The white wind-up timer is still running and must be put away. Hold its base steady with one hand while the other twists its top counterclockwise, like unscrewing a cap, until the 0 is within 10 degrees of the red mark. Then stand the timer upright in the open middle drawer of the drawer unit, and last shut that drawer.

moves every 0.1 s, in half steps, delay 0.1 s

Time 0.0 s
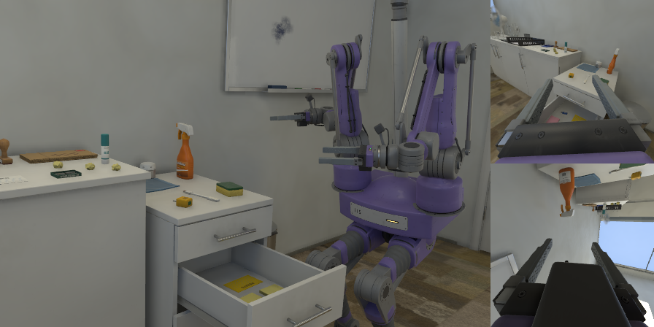C511 R535546742404507471528488405080e593481689 L559556586405507529527481594080e658480625

hold
R493494497501500497500
R484482494505498492500
R471466485507494486500
R460452479510492479500
R453444476514492477500
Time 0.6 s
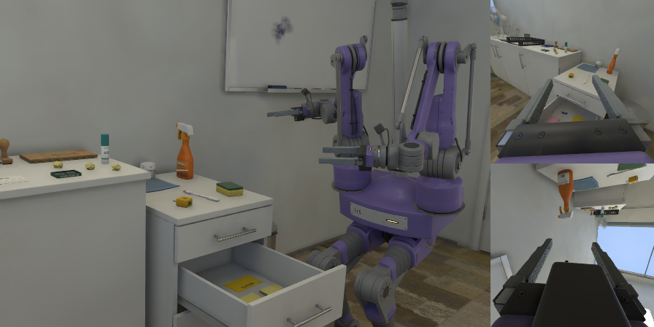C511 R529539740407518468530490405080e597484671 L559556586405507529527481594080e658480625

R446436473519490474500
R440430470522488471500
R433426467525484469500
R429424465530480469500
R425426463534478468500
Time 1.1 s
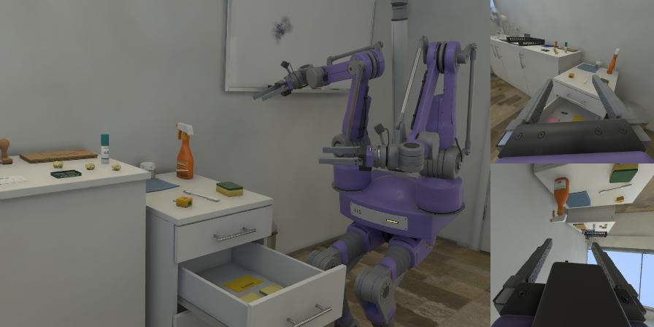C511 R513521731421550464541500409080e608488660 L559556585405507529527481594080e658480625

R423430462537474469500
R420436462541470471500
R415444462544466472500
R412458460549460473500
R406472459555454474500
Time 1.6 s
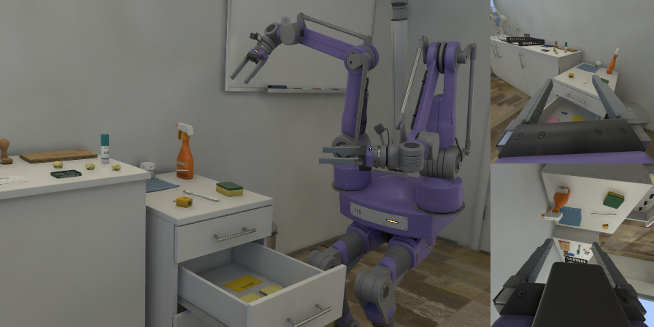C511 R488505720453585475572520434080e601482678 L560556586405507529527481594080e657480625

R403490461557450477500
R403506461556448480500
R404526463554446484500
R405540464553444487500
R407554468553442489500
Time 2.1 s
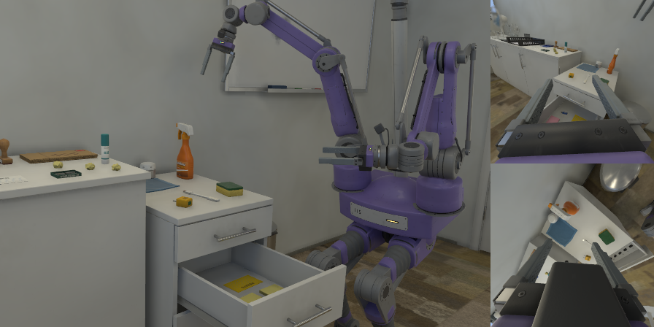C511 R463510709474597505596526490080e572488692 L559556586405507529527481594080e658480625

R410564468551444493500
R414572470547446495500
R418578473543448496500
R421584478539450498500
R423588481536454500500
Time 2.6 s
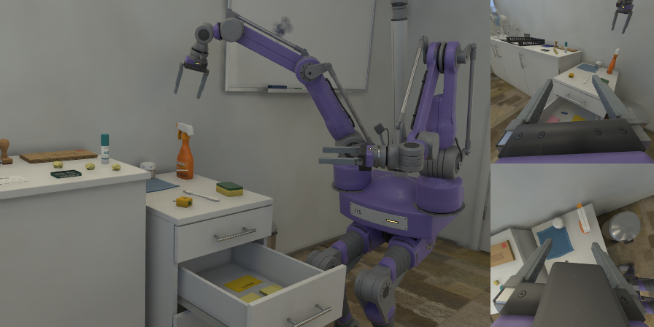C511 R442529703470591529590516541080e560495687 L559556585405507529527481594080e658480625

R428592485532458501500
R431596490527462501500
R436602497523468502500
R442604502518474502500
R449606507513480501500
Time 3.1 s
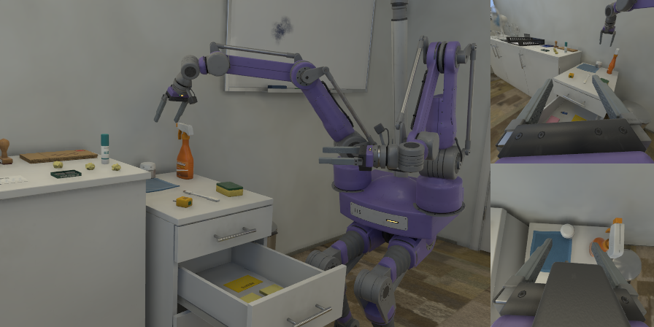C511 R423558701457582538570503572080e554500684 L559556585405507529527481594080e658480625

R457608511510486501500
R467606515507492500500
R474600515503496501500
R483578514
R489552509
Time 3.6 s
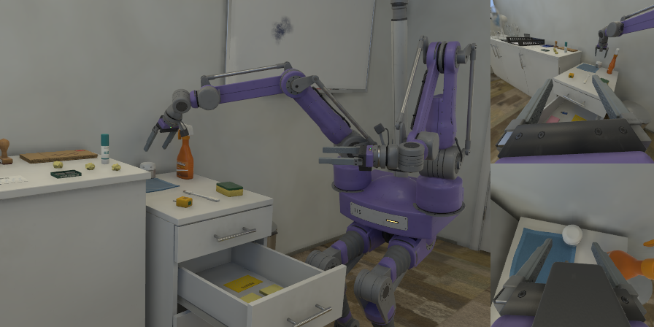C511 R415583704454580539565500576080e546508684 L559556586405507529527481594080e658480625

R496526505
hold
R500500500
hold
hold
R495506503
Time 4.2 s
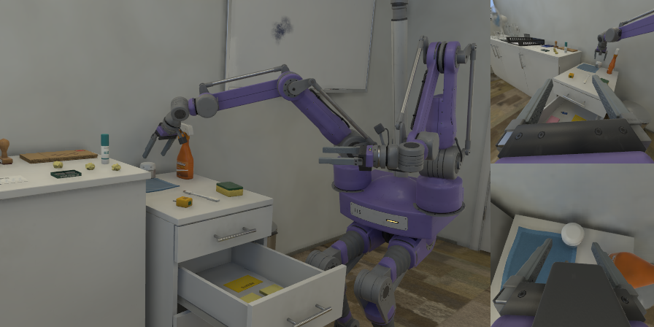C511 R415585704454580539566500576080e544509684 L559556586405507529527481594080e657480625

R489516509
R483534518
R476546525
R473550525
R475544521
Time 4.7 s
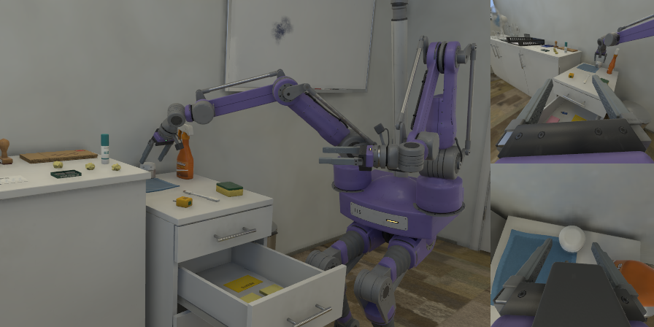C511 R410594709455580539566500575080e539516686 L559556586405507529527481594080e658480625

R482534516
R487524513500500500474
R493512507
R498506504
hold
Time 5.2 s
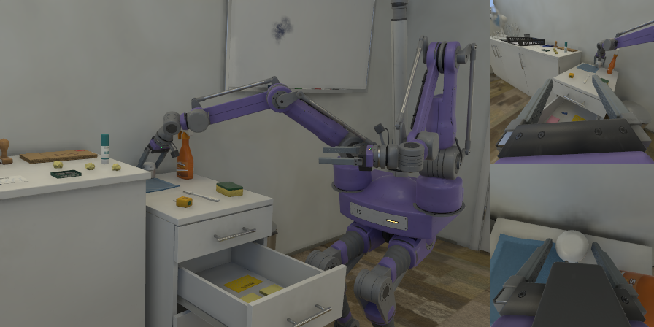C511 R407599712455580539566500575066e535521688 L559556586405507529527481594080e658480625

R498500501
hold
R500500500
hold
R500500500500500500490
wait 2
R502482499500502500500 L492502503497502499500
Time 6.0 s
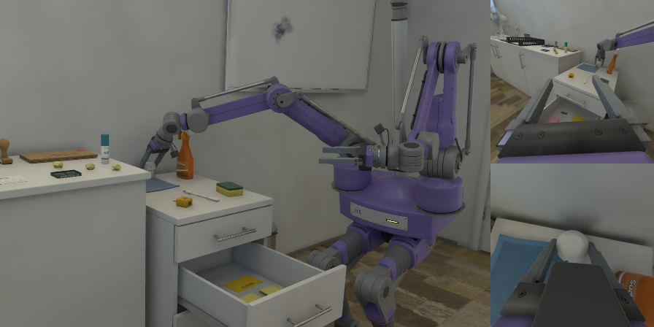C511 R407599712455580539566500575061e535521688 L559556586405507529527481594080e657480625

R506464491496506501500 L483504507493504497500
R525452469483518499500 L470508513488508496500
R546450446469534496500 L459512517483510497500
R559464430461544495500 L445516522478514495500
R566484421458550491500 L434518527475518495500
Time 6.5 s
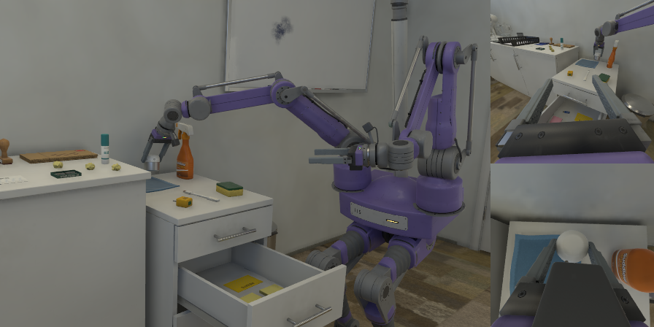C511 R417589700466589530583513554061e540515686 L548559590408515536536494593080e656481622

R570498413457554490500 L429520530472518494500
R573502411460554486500 L428522528471520495500
R577502409462556482500 L428520528470520498500
R577504406462556479500 L428520528470522498500
R579502405465556475500 L428520528470522498500
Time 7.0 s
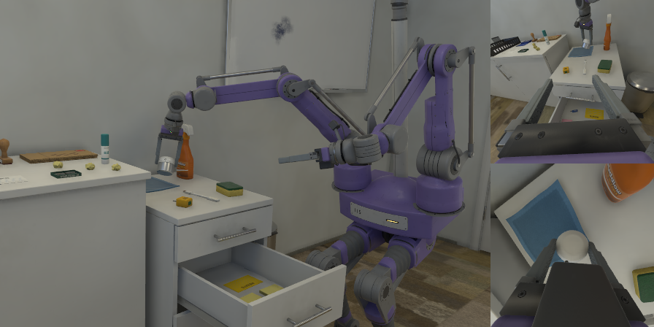C511 R435589679488599510599511506061e545510682 L530564597416528546551514585080e648484615

R581498404467556471500 L428520528471522500500
R584494402471554466500 L429520530471522503500
R584490402473554463500 L428522528471522503500
R587486403477552458500 L429522527471520503500
R588484401480550455500 L430522529472520504500
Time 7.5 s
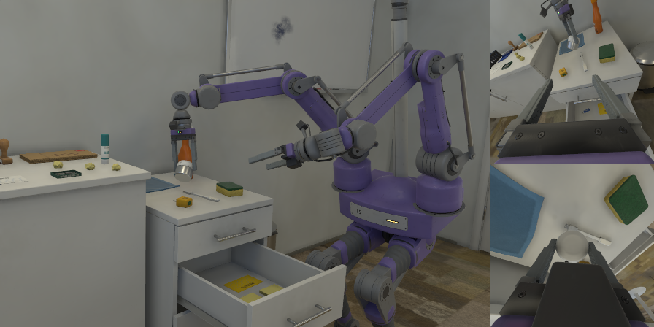C511 R459587651521596481585473455061e548507679 L509570605427542553567538563080e635489610

R591480402483548452500 L432522530474522505500
R592474404488546448500 L433522529476520504500
R588472409491540446500 L443520526482516505500
R582472417495534448500 L455518522486510504500
R562478438497524459500 L469514518492506503500
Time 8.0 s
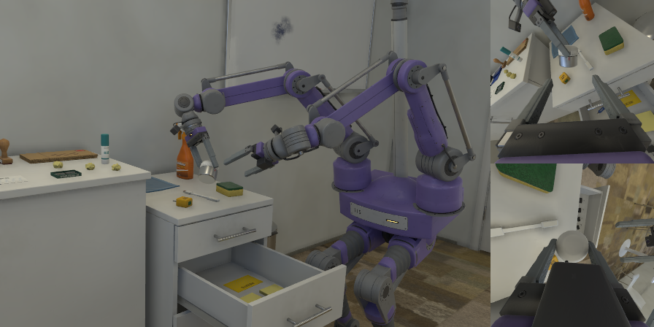C511 R481581629547580462548441435061e550507676 L495575612433549556574549546080e623497608

R540484459499516472500 L483510514
R520492480 L493506507
R507496493499502496500 L498502501
hold
hold
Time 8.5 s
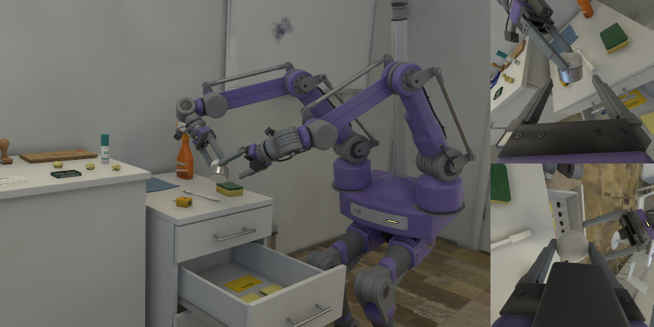C511 R486579624554573458535435432061e550507675 L492576614433549556574550544080e621498608

L488508510
L472516523503502501500
L455528537504502502500
L446534542
L455528537
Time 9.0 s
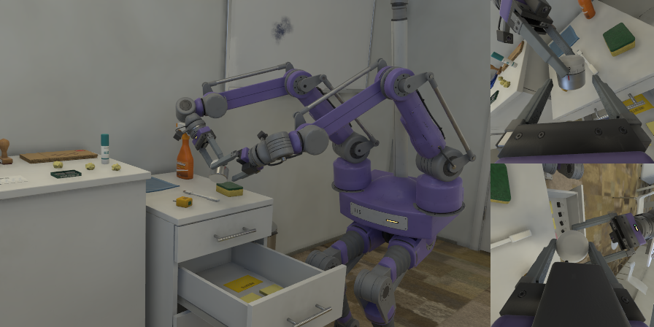C511 R486579624554573458535435432061e550507675 L484582620433547557574550545080e613504609

L469520525502500499474
L483510511
L493504504
hold
hold
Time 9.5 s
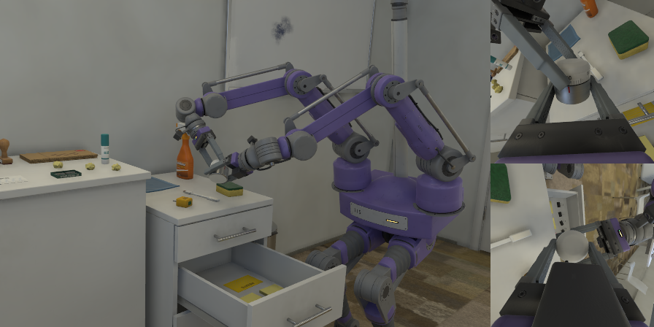C511 R486579624554573458535435432061e550507675 L479585624433547558574550545061e610507609

hold
hold
L500500500498500501490
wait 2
R501500502500500500513
hold
R500500500
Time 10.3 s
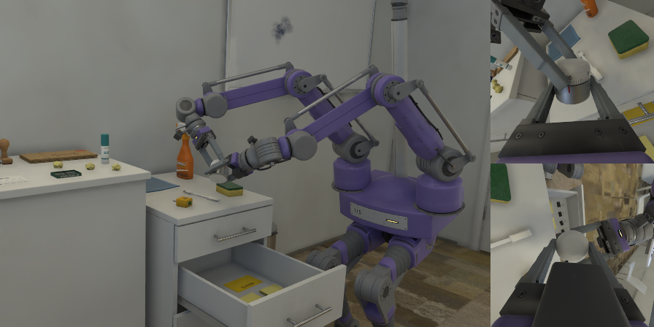C511 R486579624554573458535435432074e550506675 L479585624433548557574550545061e610507609

hold
R500500500499506503500
R498500501498516511500
R497498499492528520500
R494496499485538529500
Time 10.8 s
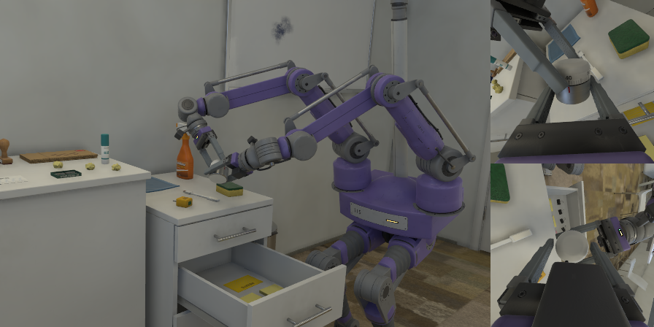C511 R486579624543575451532436430074e556501676 L479585624433548557574550545061e610507609

R493496500483546535500
R496496501482550538500
R497494502483544533500
R498494504488534525500
R497498502494522516480
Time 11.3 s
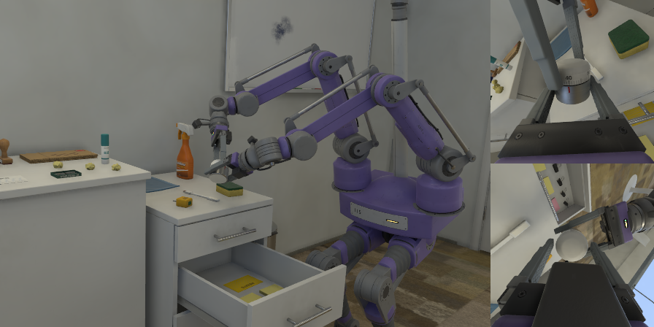C511 R484578624497572431524434429074e577487681 L479585624433548557574550545061e610507609

hold
R499500498
hold
R499500498
hold
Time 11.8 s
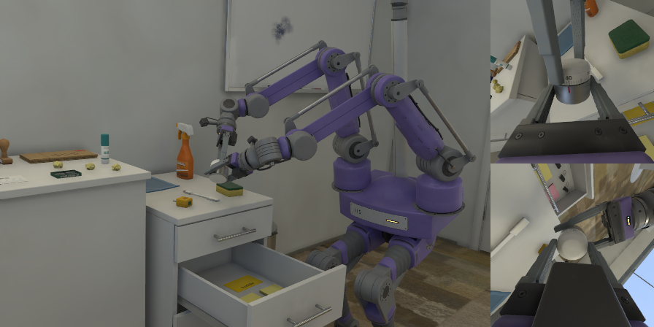C511 R484578624493572431523434429061e579486682 L479585624433548557574550545061e610507609

R499500498500500500490
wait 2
R500500500502486513500
R500500500504468531500
R500500500505446552500
R499500498508430567500
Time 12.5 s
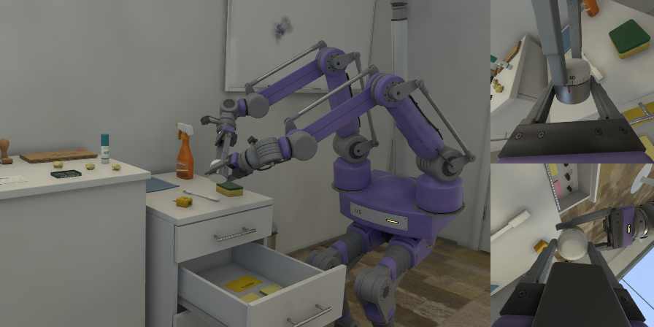C511 R484578624492572431559447439061e579486682 L479585624433547557574550545061e610507609

R499500498509424573500
R501500497508422574500
R502500499508422574500 L501500502500502500500
R500500500509422576500
R500500500509422576500
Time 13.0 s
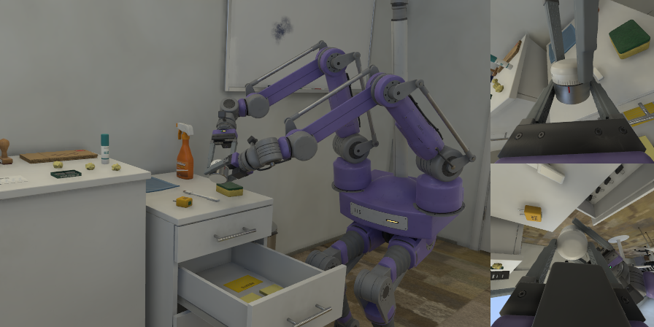C511 R484578624492572431600509497061e580486682 L479585624433547557574550545061e610507609

R499500498509422573500
R499500498509422573500
R500500500509422576500
R502500499509422576500
R502500499510422574500
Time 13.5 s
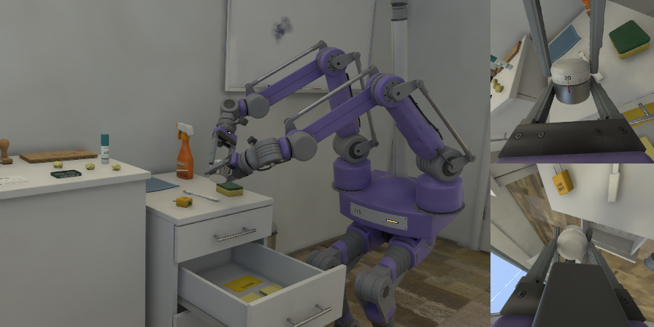C511 R484578624492571430552562558061e580486682 L479585624433547557574550546061e610507609

R499500498510422574500
R499500498510422574500
R500500500510422574500
R500500500509422576500
R500500500509422576500
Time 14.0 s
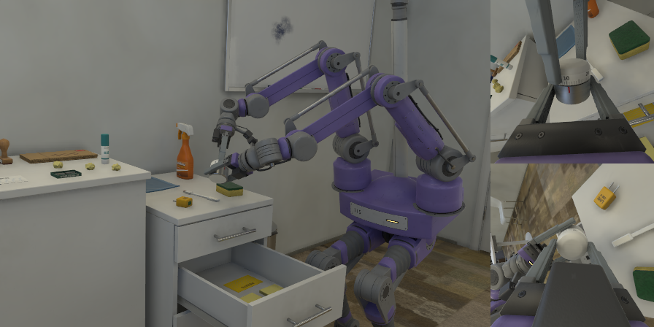C511 R484578624492571430467564569061e579486682 L479585624433547558574550545061e610507609

R499500498510424574500
R499500498509430568500
R499500498507440558500
R500500500506458542500
R500500500503474527500
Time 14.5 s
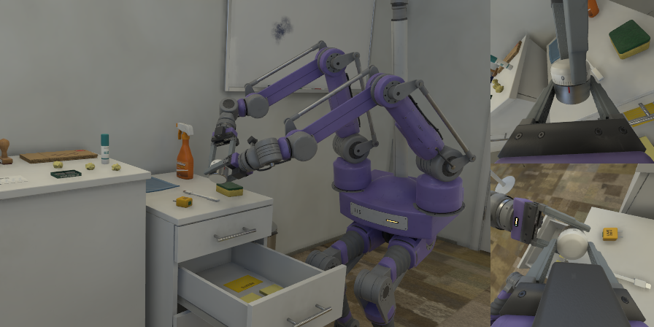C511 R484578624493572431410525535061e579486682 L479585624433547557574550545061e610507609

R499500498503486515500
R499500498
hold
hold
R500500500500500500513
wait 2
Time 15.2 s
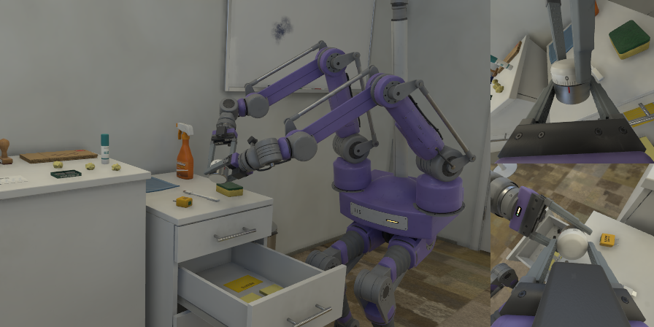C511 R484578624493572431406519530062e579486682 L479585624433547557574550545061e610507609

hold
hold
hold
R500500500499506496500
R500500500498516487500
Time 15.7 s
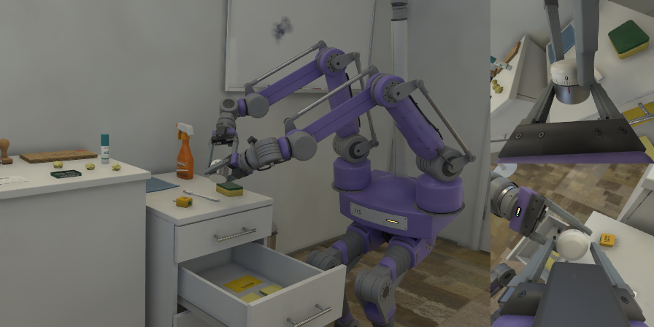C511 R484578624492572431407520531074e579486682 L479585624433547557574550545061e610507609

R502500499496530472500 L502498499
R500500500496544457500
R499500498488556456500
R498500497477564465500
R497500499470570479500
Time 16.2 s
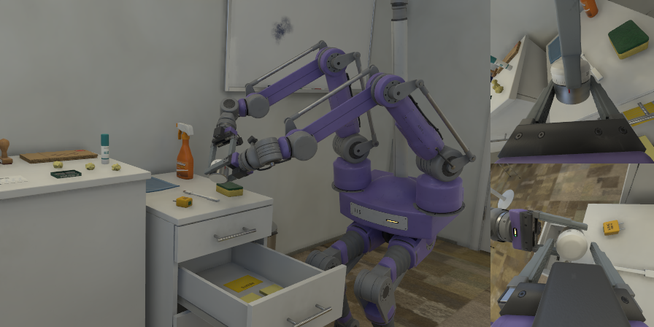C511 R484578623485568428439551561074e582485682 L479585624433547557574550545061e610507609

R497500499470574491500
R494500499473576499500
R494502502478578503500
R495500503484568505500
R498498504491550508500
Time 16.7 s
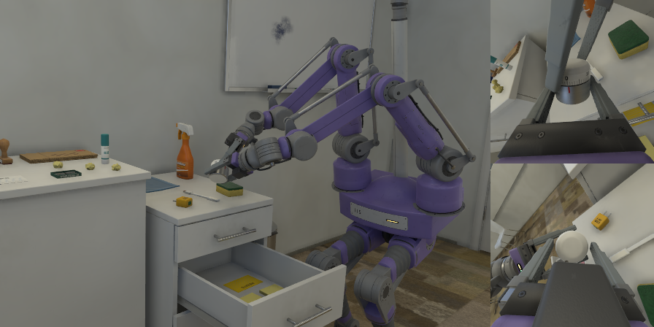C511 R483578623440553440486568572074e594481684 L479585624433547557574550545061e610507609

R497496502495530508480
R497498499498514504500
hold
R497500499
hold
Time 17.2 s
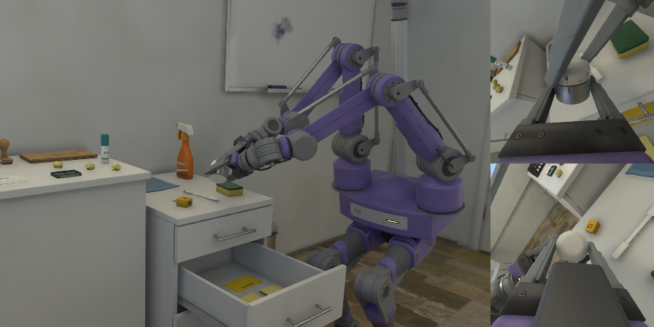C511 R482578624431549447494569572061e596481685 L479585624433547557574550545061e610507609

hold
R498500501500500500490
hold
hold
L500500500500500500513
hold
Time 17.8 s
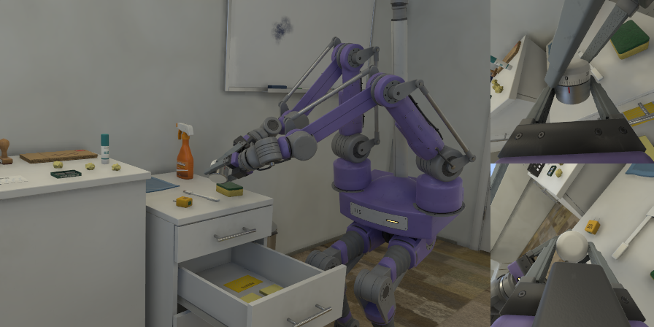C511 R482578624431549447494569572061e596481685 L479585624433547557574550545061e610507609

hold
hold
L503498498500500500506
L516488485
L532474469
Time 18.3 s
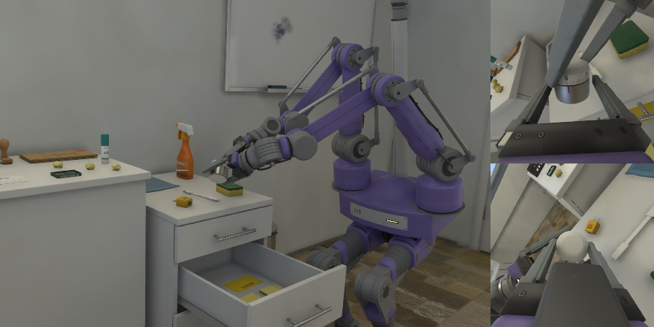C511 R482578624431549447494569572061e595481685 L481584623433547557574550545080e611506609

R502498499 L551454447
R503500498 L562436431
R508512487503496493500 L557422419
R516530473507490486500 L545414416
R527556454514486474500 L535412415
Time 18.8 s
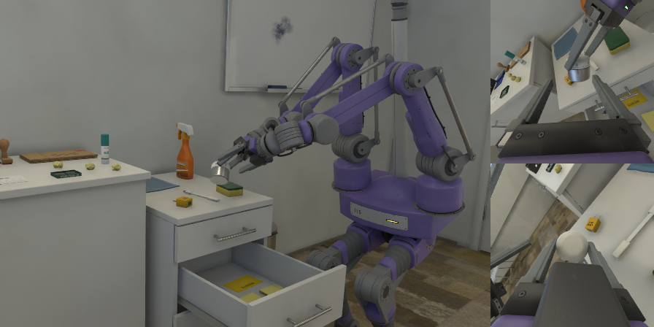C511 R484581621435554447495567574061e594481684 L494566604433548557574550545080e624497607

R542578439520484465500 L533410416
R551592436532488462500 L531410415
R555600438540494462500 L528412419
R554602443549504468500 L524430434
R551600450555514478500 L516452456501500502500
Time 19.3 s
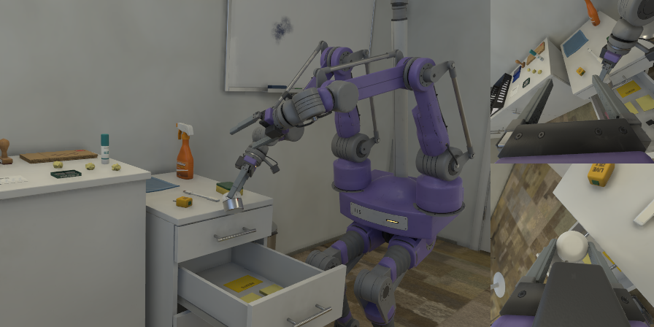C511 R498608604462587470509536593061e581487674 L503542582433548557574550545080e630494604

R546594453557526496500 L507476478
R540588455555534512500
R528586463546538527500 L500500500
R511592473536536536500
R492602495522524531500
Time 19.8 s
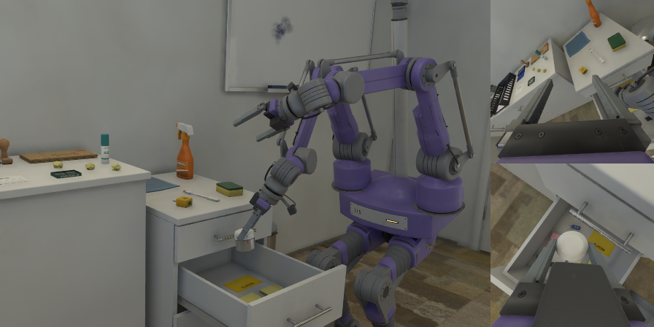C511 R505633594445581521536501593061e571508645 L504540581433547557574550545080e630494603

R476610518511514517500
R465612535503506508500
R464608540
R471592536
R476574530 L500500500
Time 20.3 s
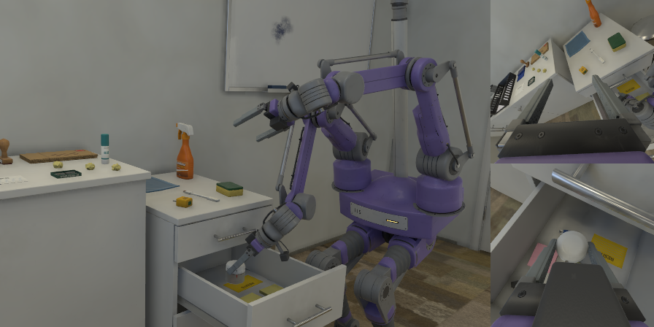C511 R497661602441577525540500592061e562532633 L504541581433547557574550545080e630494603

R484554523
R489536517
R494518509
hold
hold
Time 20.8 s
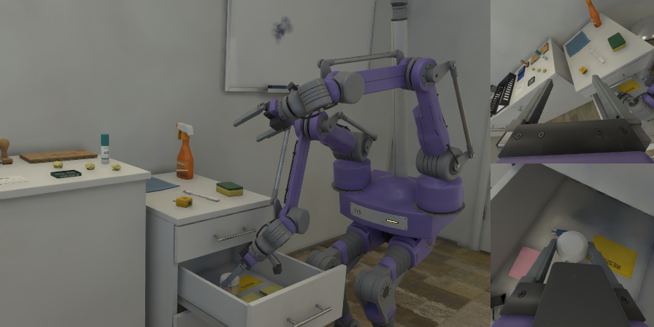C511 R495668605441577525540500592061e559540633 L504541581433547558574550545080e630494603

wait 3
R502498499
hold
hold
R500498500
hold
hold
R500504500
R498508501502500499500
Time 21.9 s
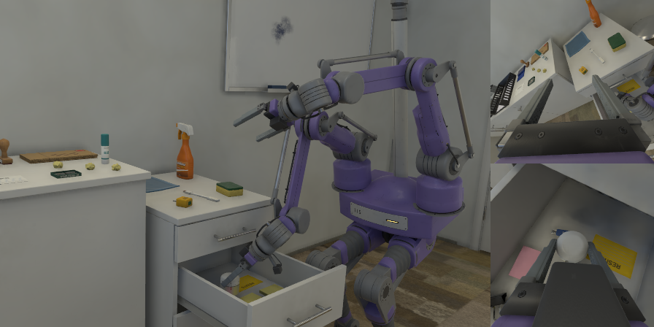C511 R495668605441577525540500592061e559540633 L504541581433547558574550545080e630494603

R498510501
R497510499
R499510498
R500510500
R500510500
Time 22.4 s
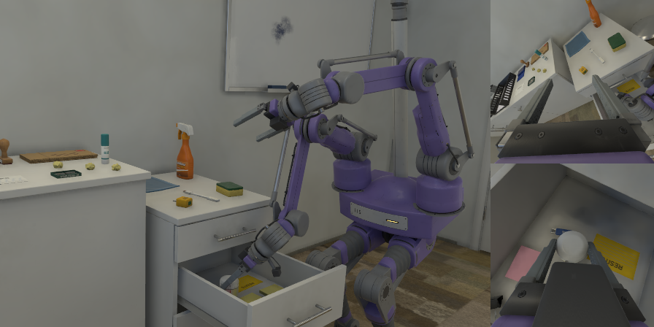C511 R495671605442577526540499592061e558542632 L504541581433547558574550545080e630494603

R500510500
R500510500
R500500500
hold
hold
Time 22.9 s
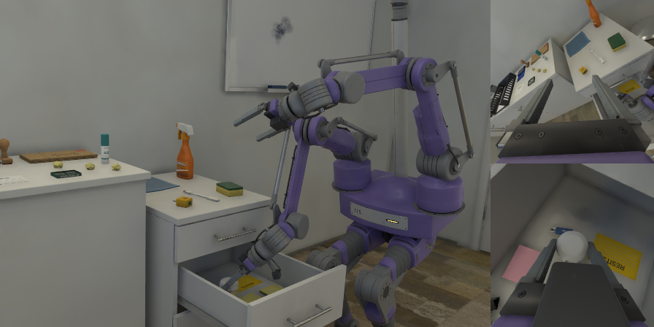C511 R494672605442577526540499592061e558543632 L504541581433547558574550545080e630494603

hold
hold
hold
R500500500500500500513
hold
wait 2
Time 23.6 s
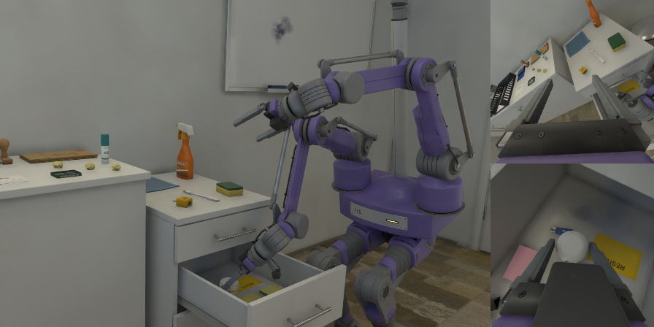C511 R494672605442577526540499592074e558543632 L504541581433547558574550545080e630494603

R502498499
R509488496
R521474491
R538452478
R555432464500502500494
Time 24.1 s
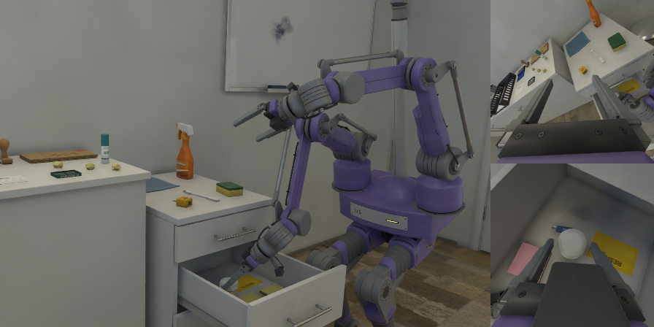C511 R499666603442577526540500592074e561538632 L504541581433547558574550545080e630494603

R566424447501504502500
R570428435499506503477
R576438426499510503500
R583446426501516504481
R589458428499520506500
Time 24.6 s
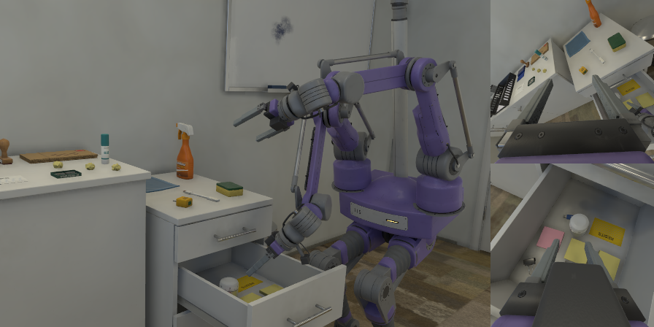C511 R519648586442576531547500588037e574527629 L504541581433547558574550545080e630494603

R593466427499522506482
R594472429499520506500
R597474429500520507485
R597474429500520507500
R597478429500520507495
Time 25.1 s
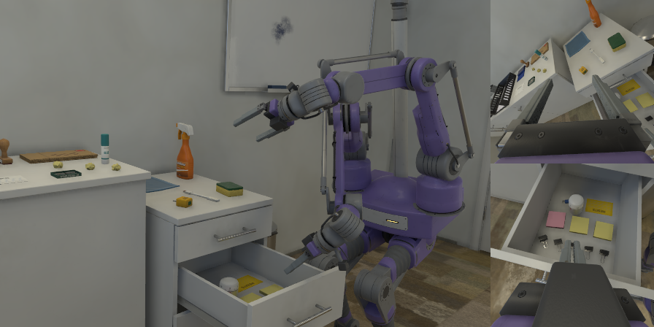C511 R544640567445573541563505577001e587533621 L504541581433547557574550545080e630494603

R585506437500518507500
R571544448499516506500
R540578474499510503500
R509598499
R490588511500502500500
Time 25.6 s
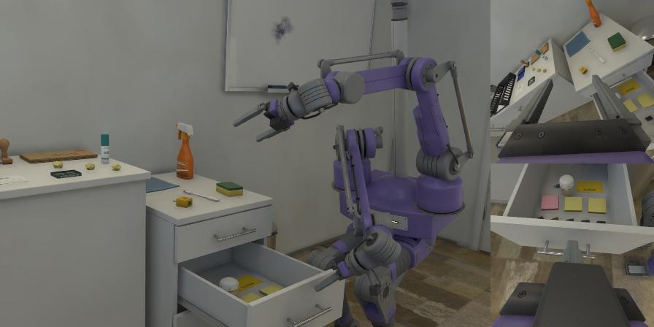C511 R559653557447570547571507570000e596555614 L504540581433547557574550545080e630494603

R491562508
R496532505
R498512501
hold
hold
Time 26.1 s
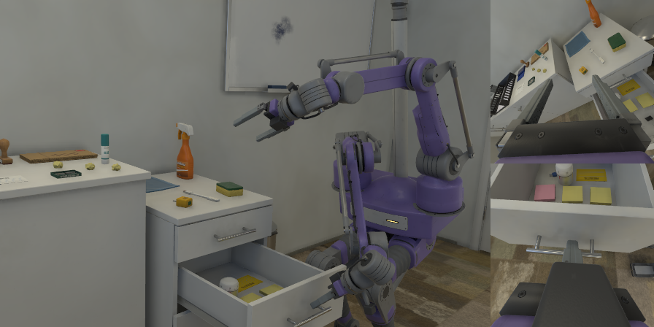C511 R558662558447570547572507569000e595562613 L504540581433547558574550545080e630494603

R490498511
R481500522
R468500535
R457500545
R439498564
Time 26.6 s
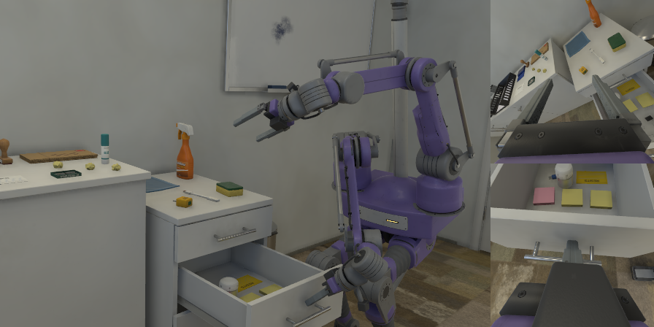C511 R551662566447571547572507569000e591556614 L504540581433547558574550545080e630494603

R429498578
R422498585
R422500585
R422500585
R422500585
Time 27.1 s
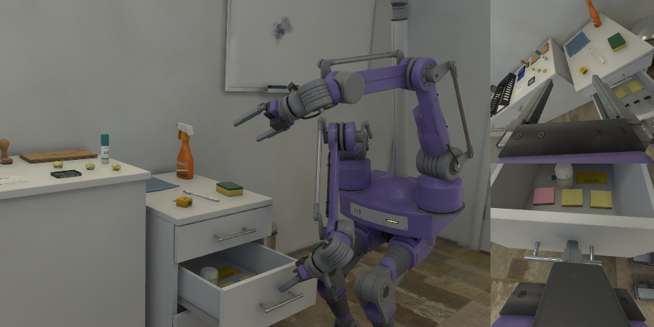C511 R531662588447571547572508569000e579545620 L504540581433547558574550545080e630494603

R422498585
R422498585
R422498585
R423500584
R431500577
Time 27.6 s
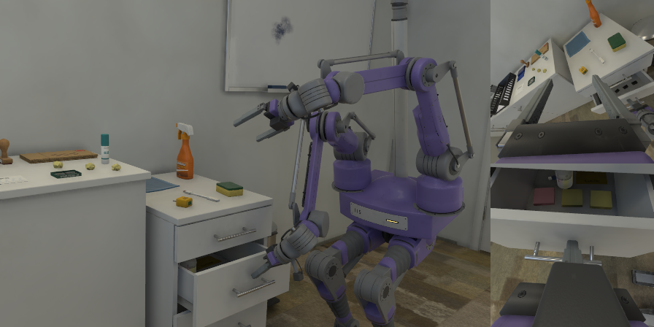C511 R512662608447571547572507569000e567538628 L504540581433547558574550545080e630494603

R440500566
R455500548
R466500536
R476500525
R481500522
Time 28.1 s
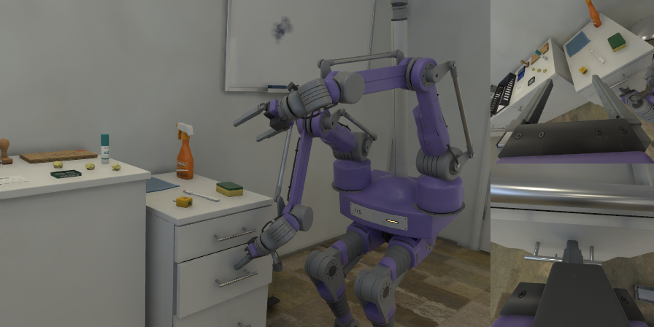C511 R500662620447571547572507569000e560537633 L504541581433547558574550545080e630494603

R490500511
hold
hold
hold
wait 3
R507498493
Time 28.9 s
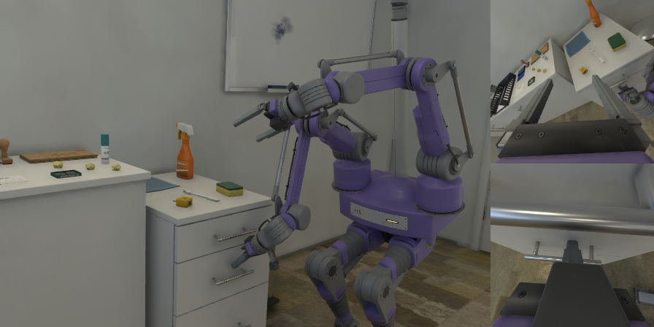C511 R499662622447570547572507569000e559537634 L504541581433547558574550545080e630494603

R517494482500500500540
R532486465500500500540
R543482453500500500540
R549480447500500500540
R545480449500500500540
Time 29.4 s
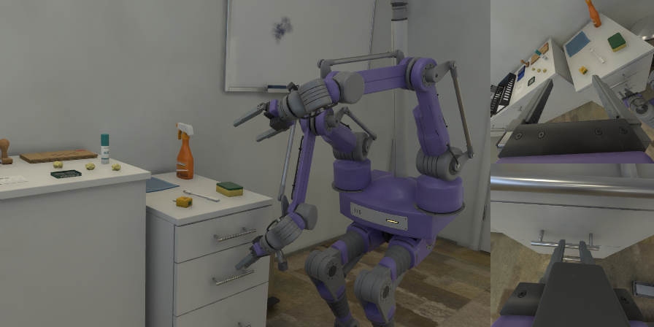C511 R509657611447570547572507569049e565535630 L504540581433547558574550545080e630494603

R535484463500500500538
R522490476
R511496488
hold
hold
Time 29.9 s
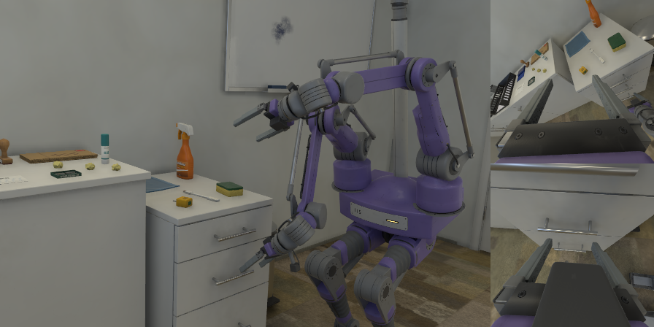C511 R514655606447570547572507569080e568534629 L504541581433547558574550545080e630494603

R500500500
hold
hold
hold
hold
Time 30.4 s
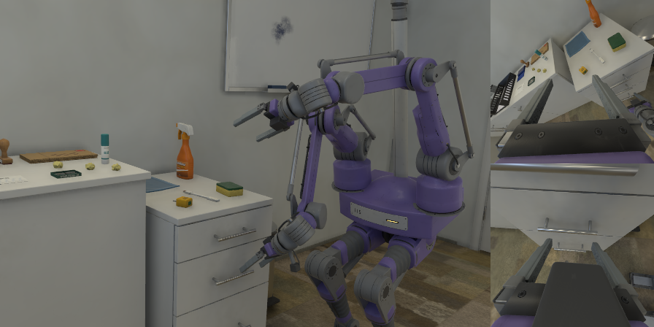C511 R514655606447570547572507569080e568534629 L504540581433547558574550545080e630494603

hold
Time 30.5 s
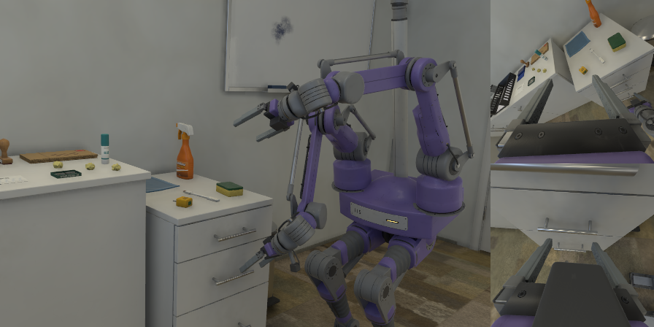C511 R514655606447570547572507569080e568534629 L504540581433547558574550545080e630494603

hold
hold
hold
hold
hold
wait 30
done
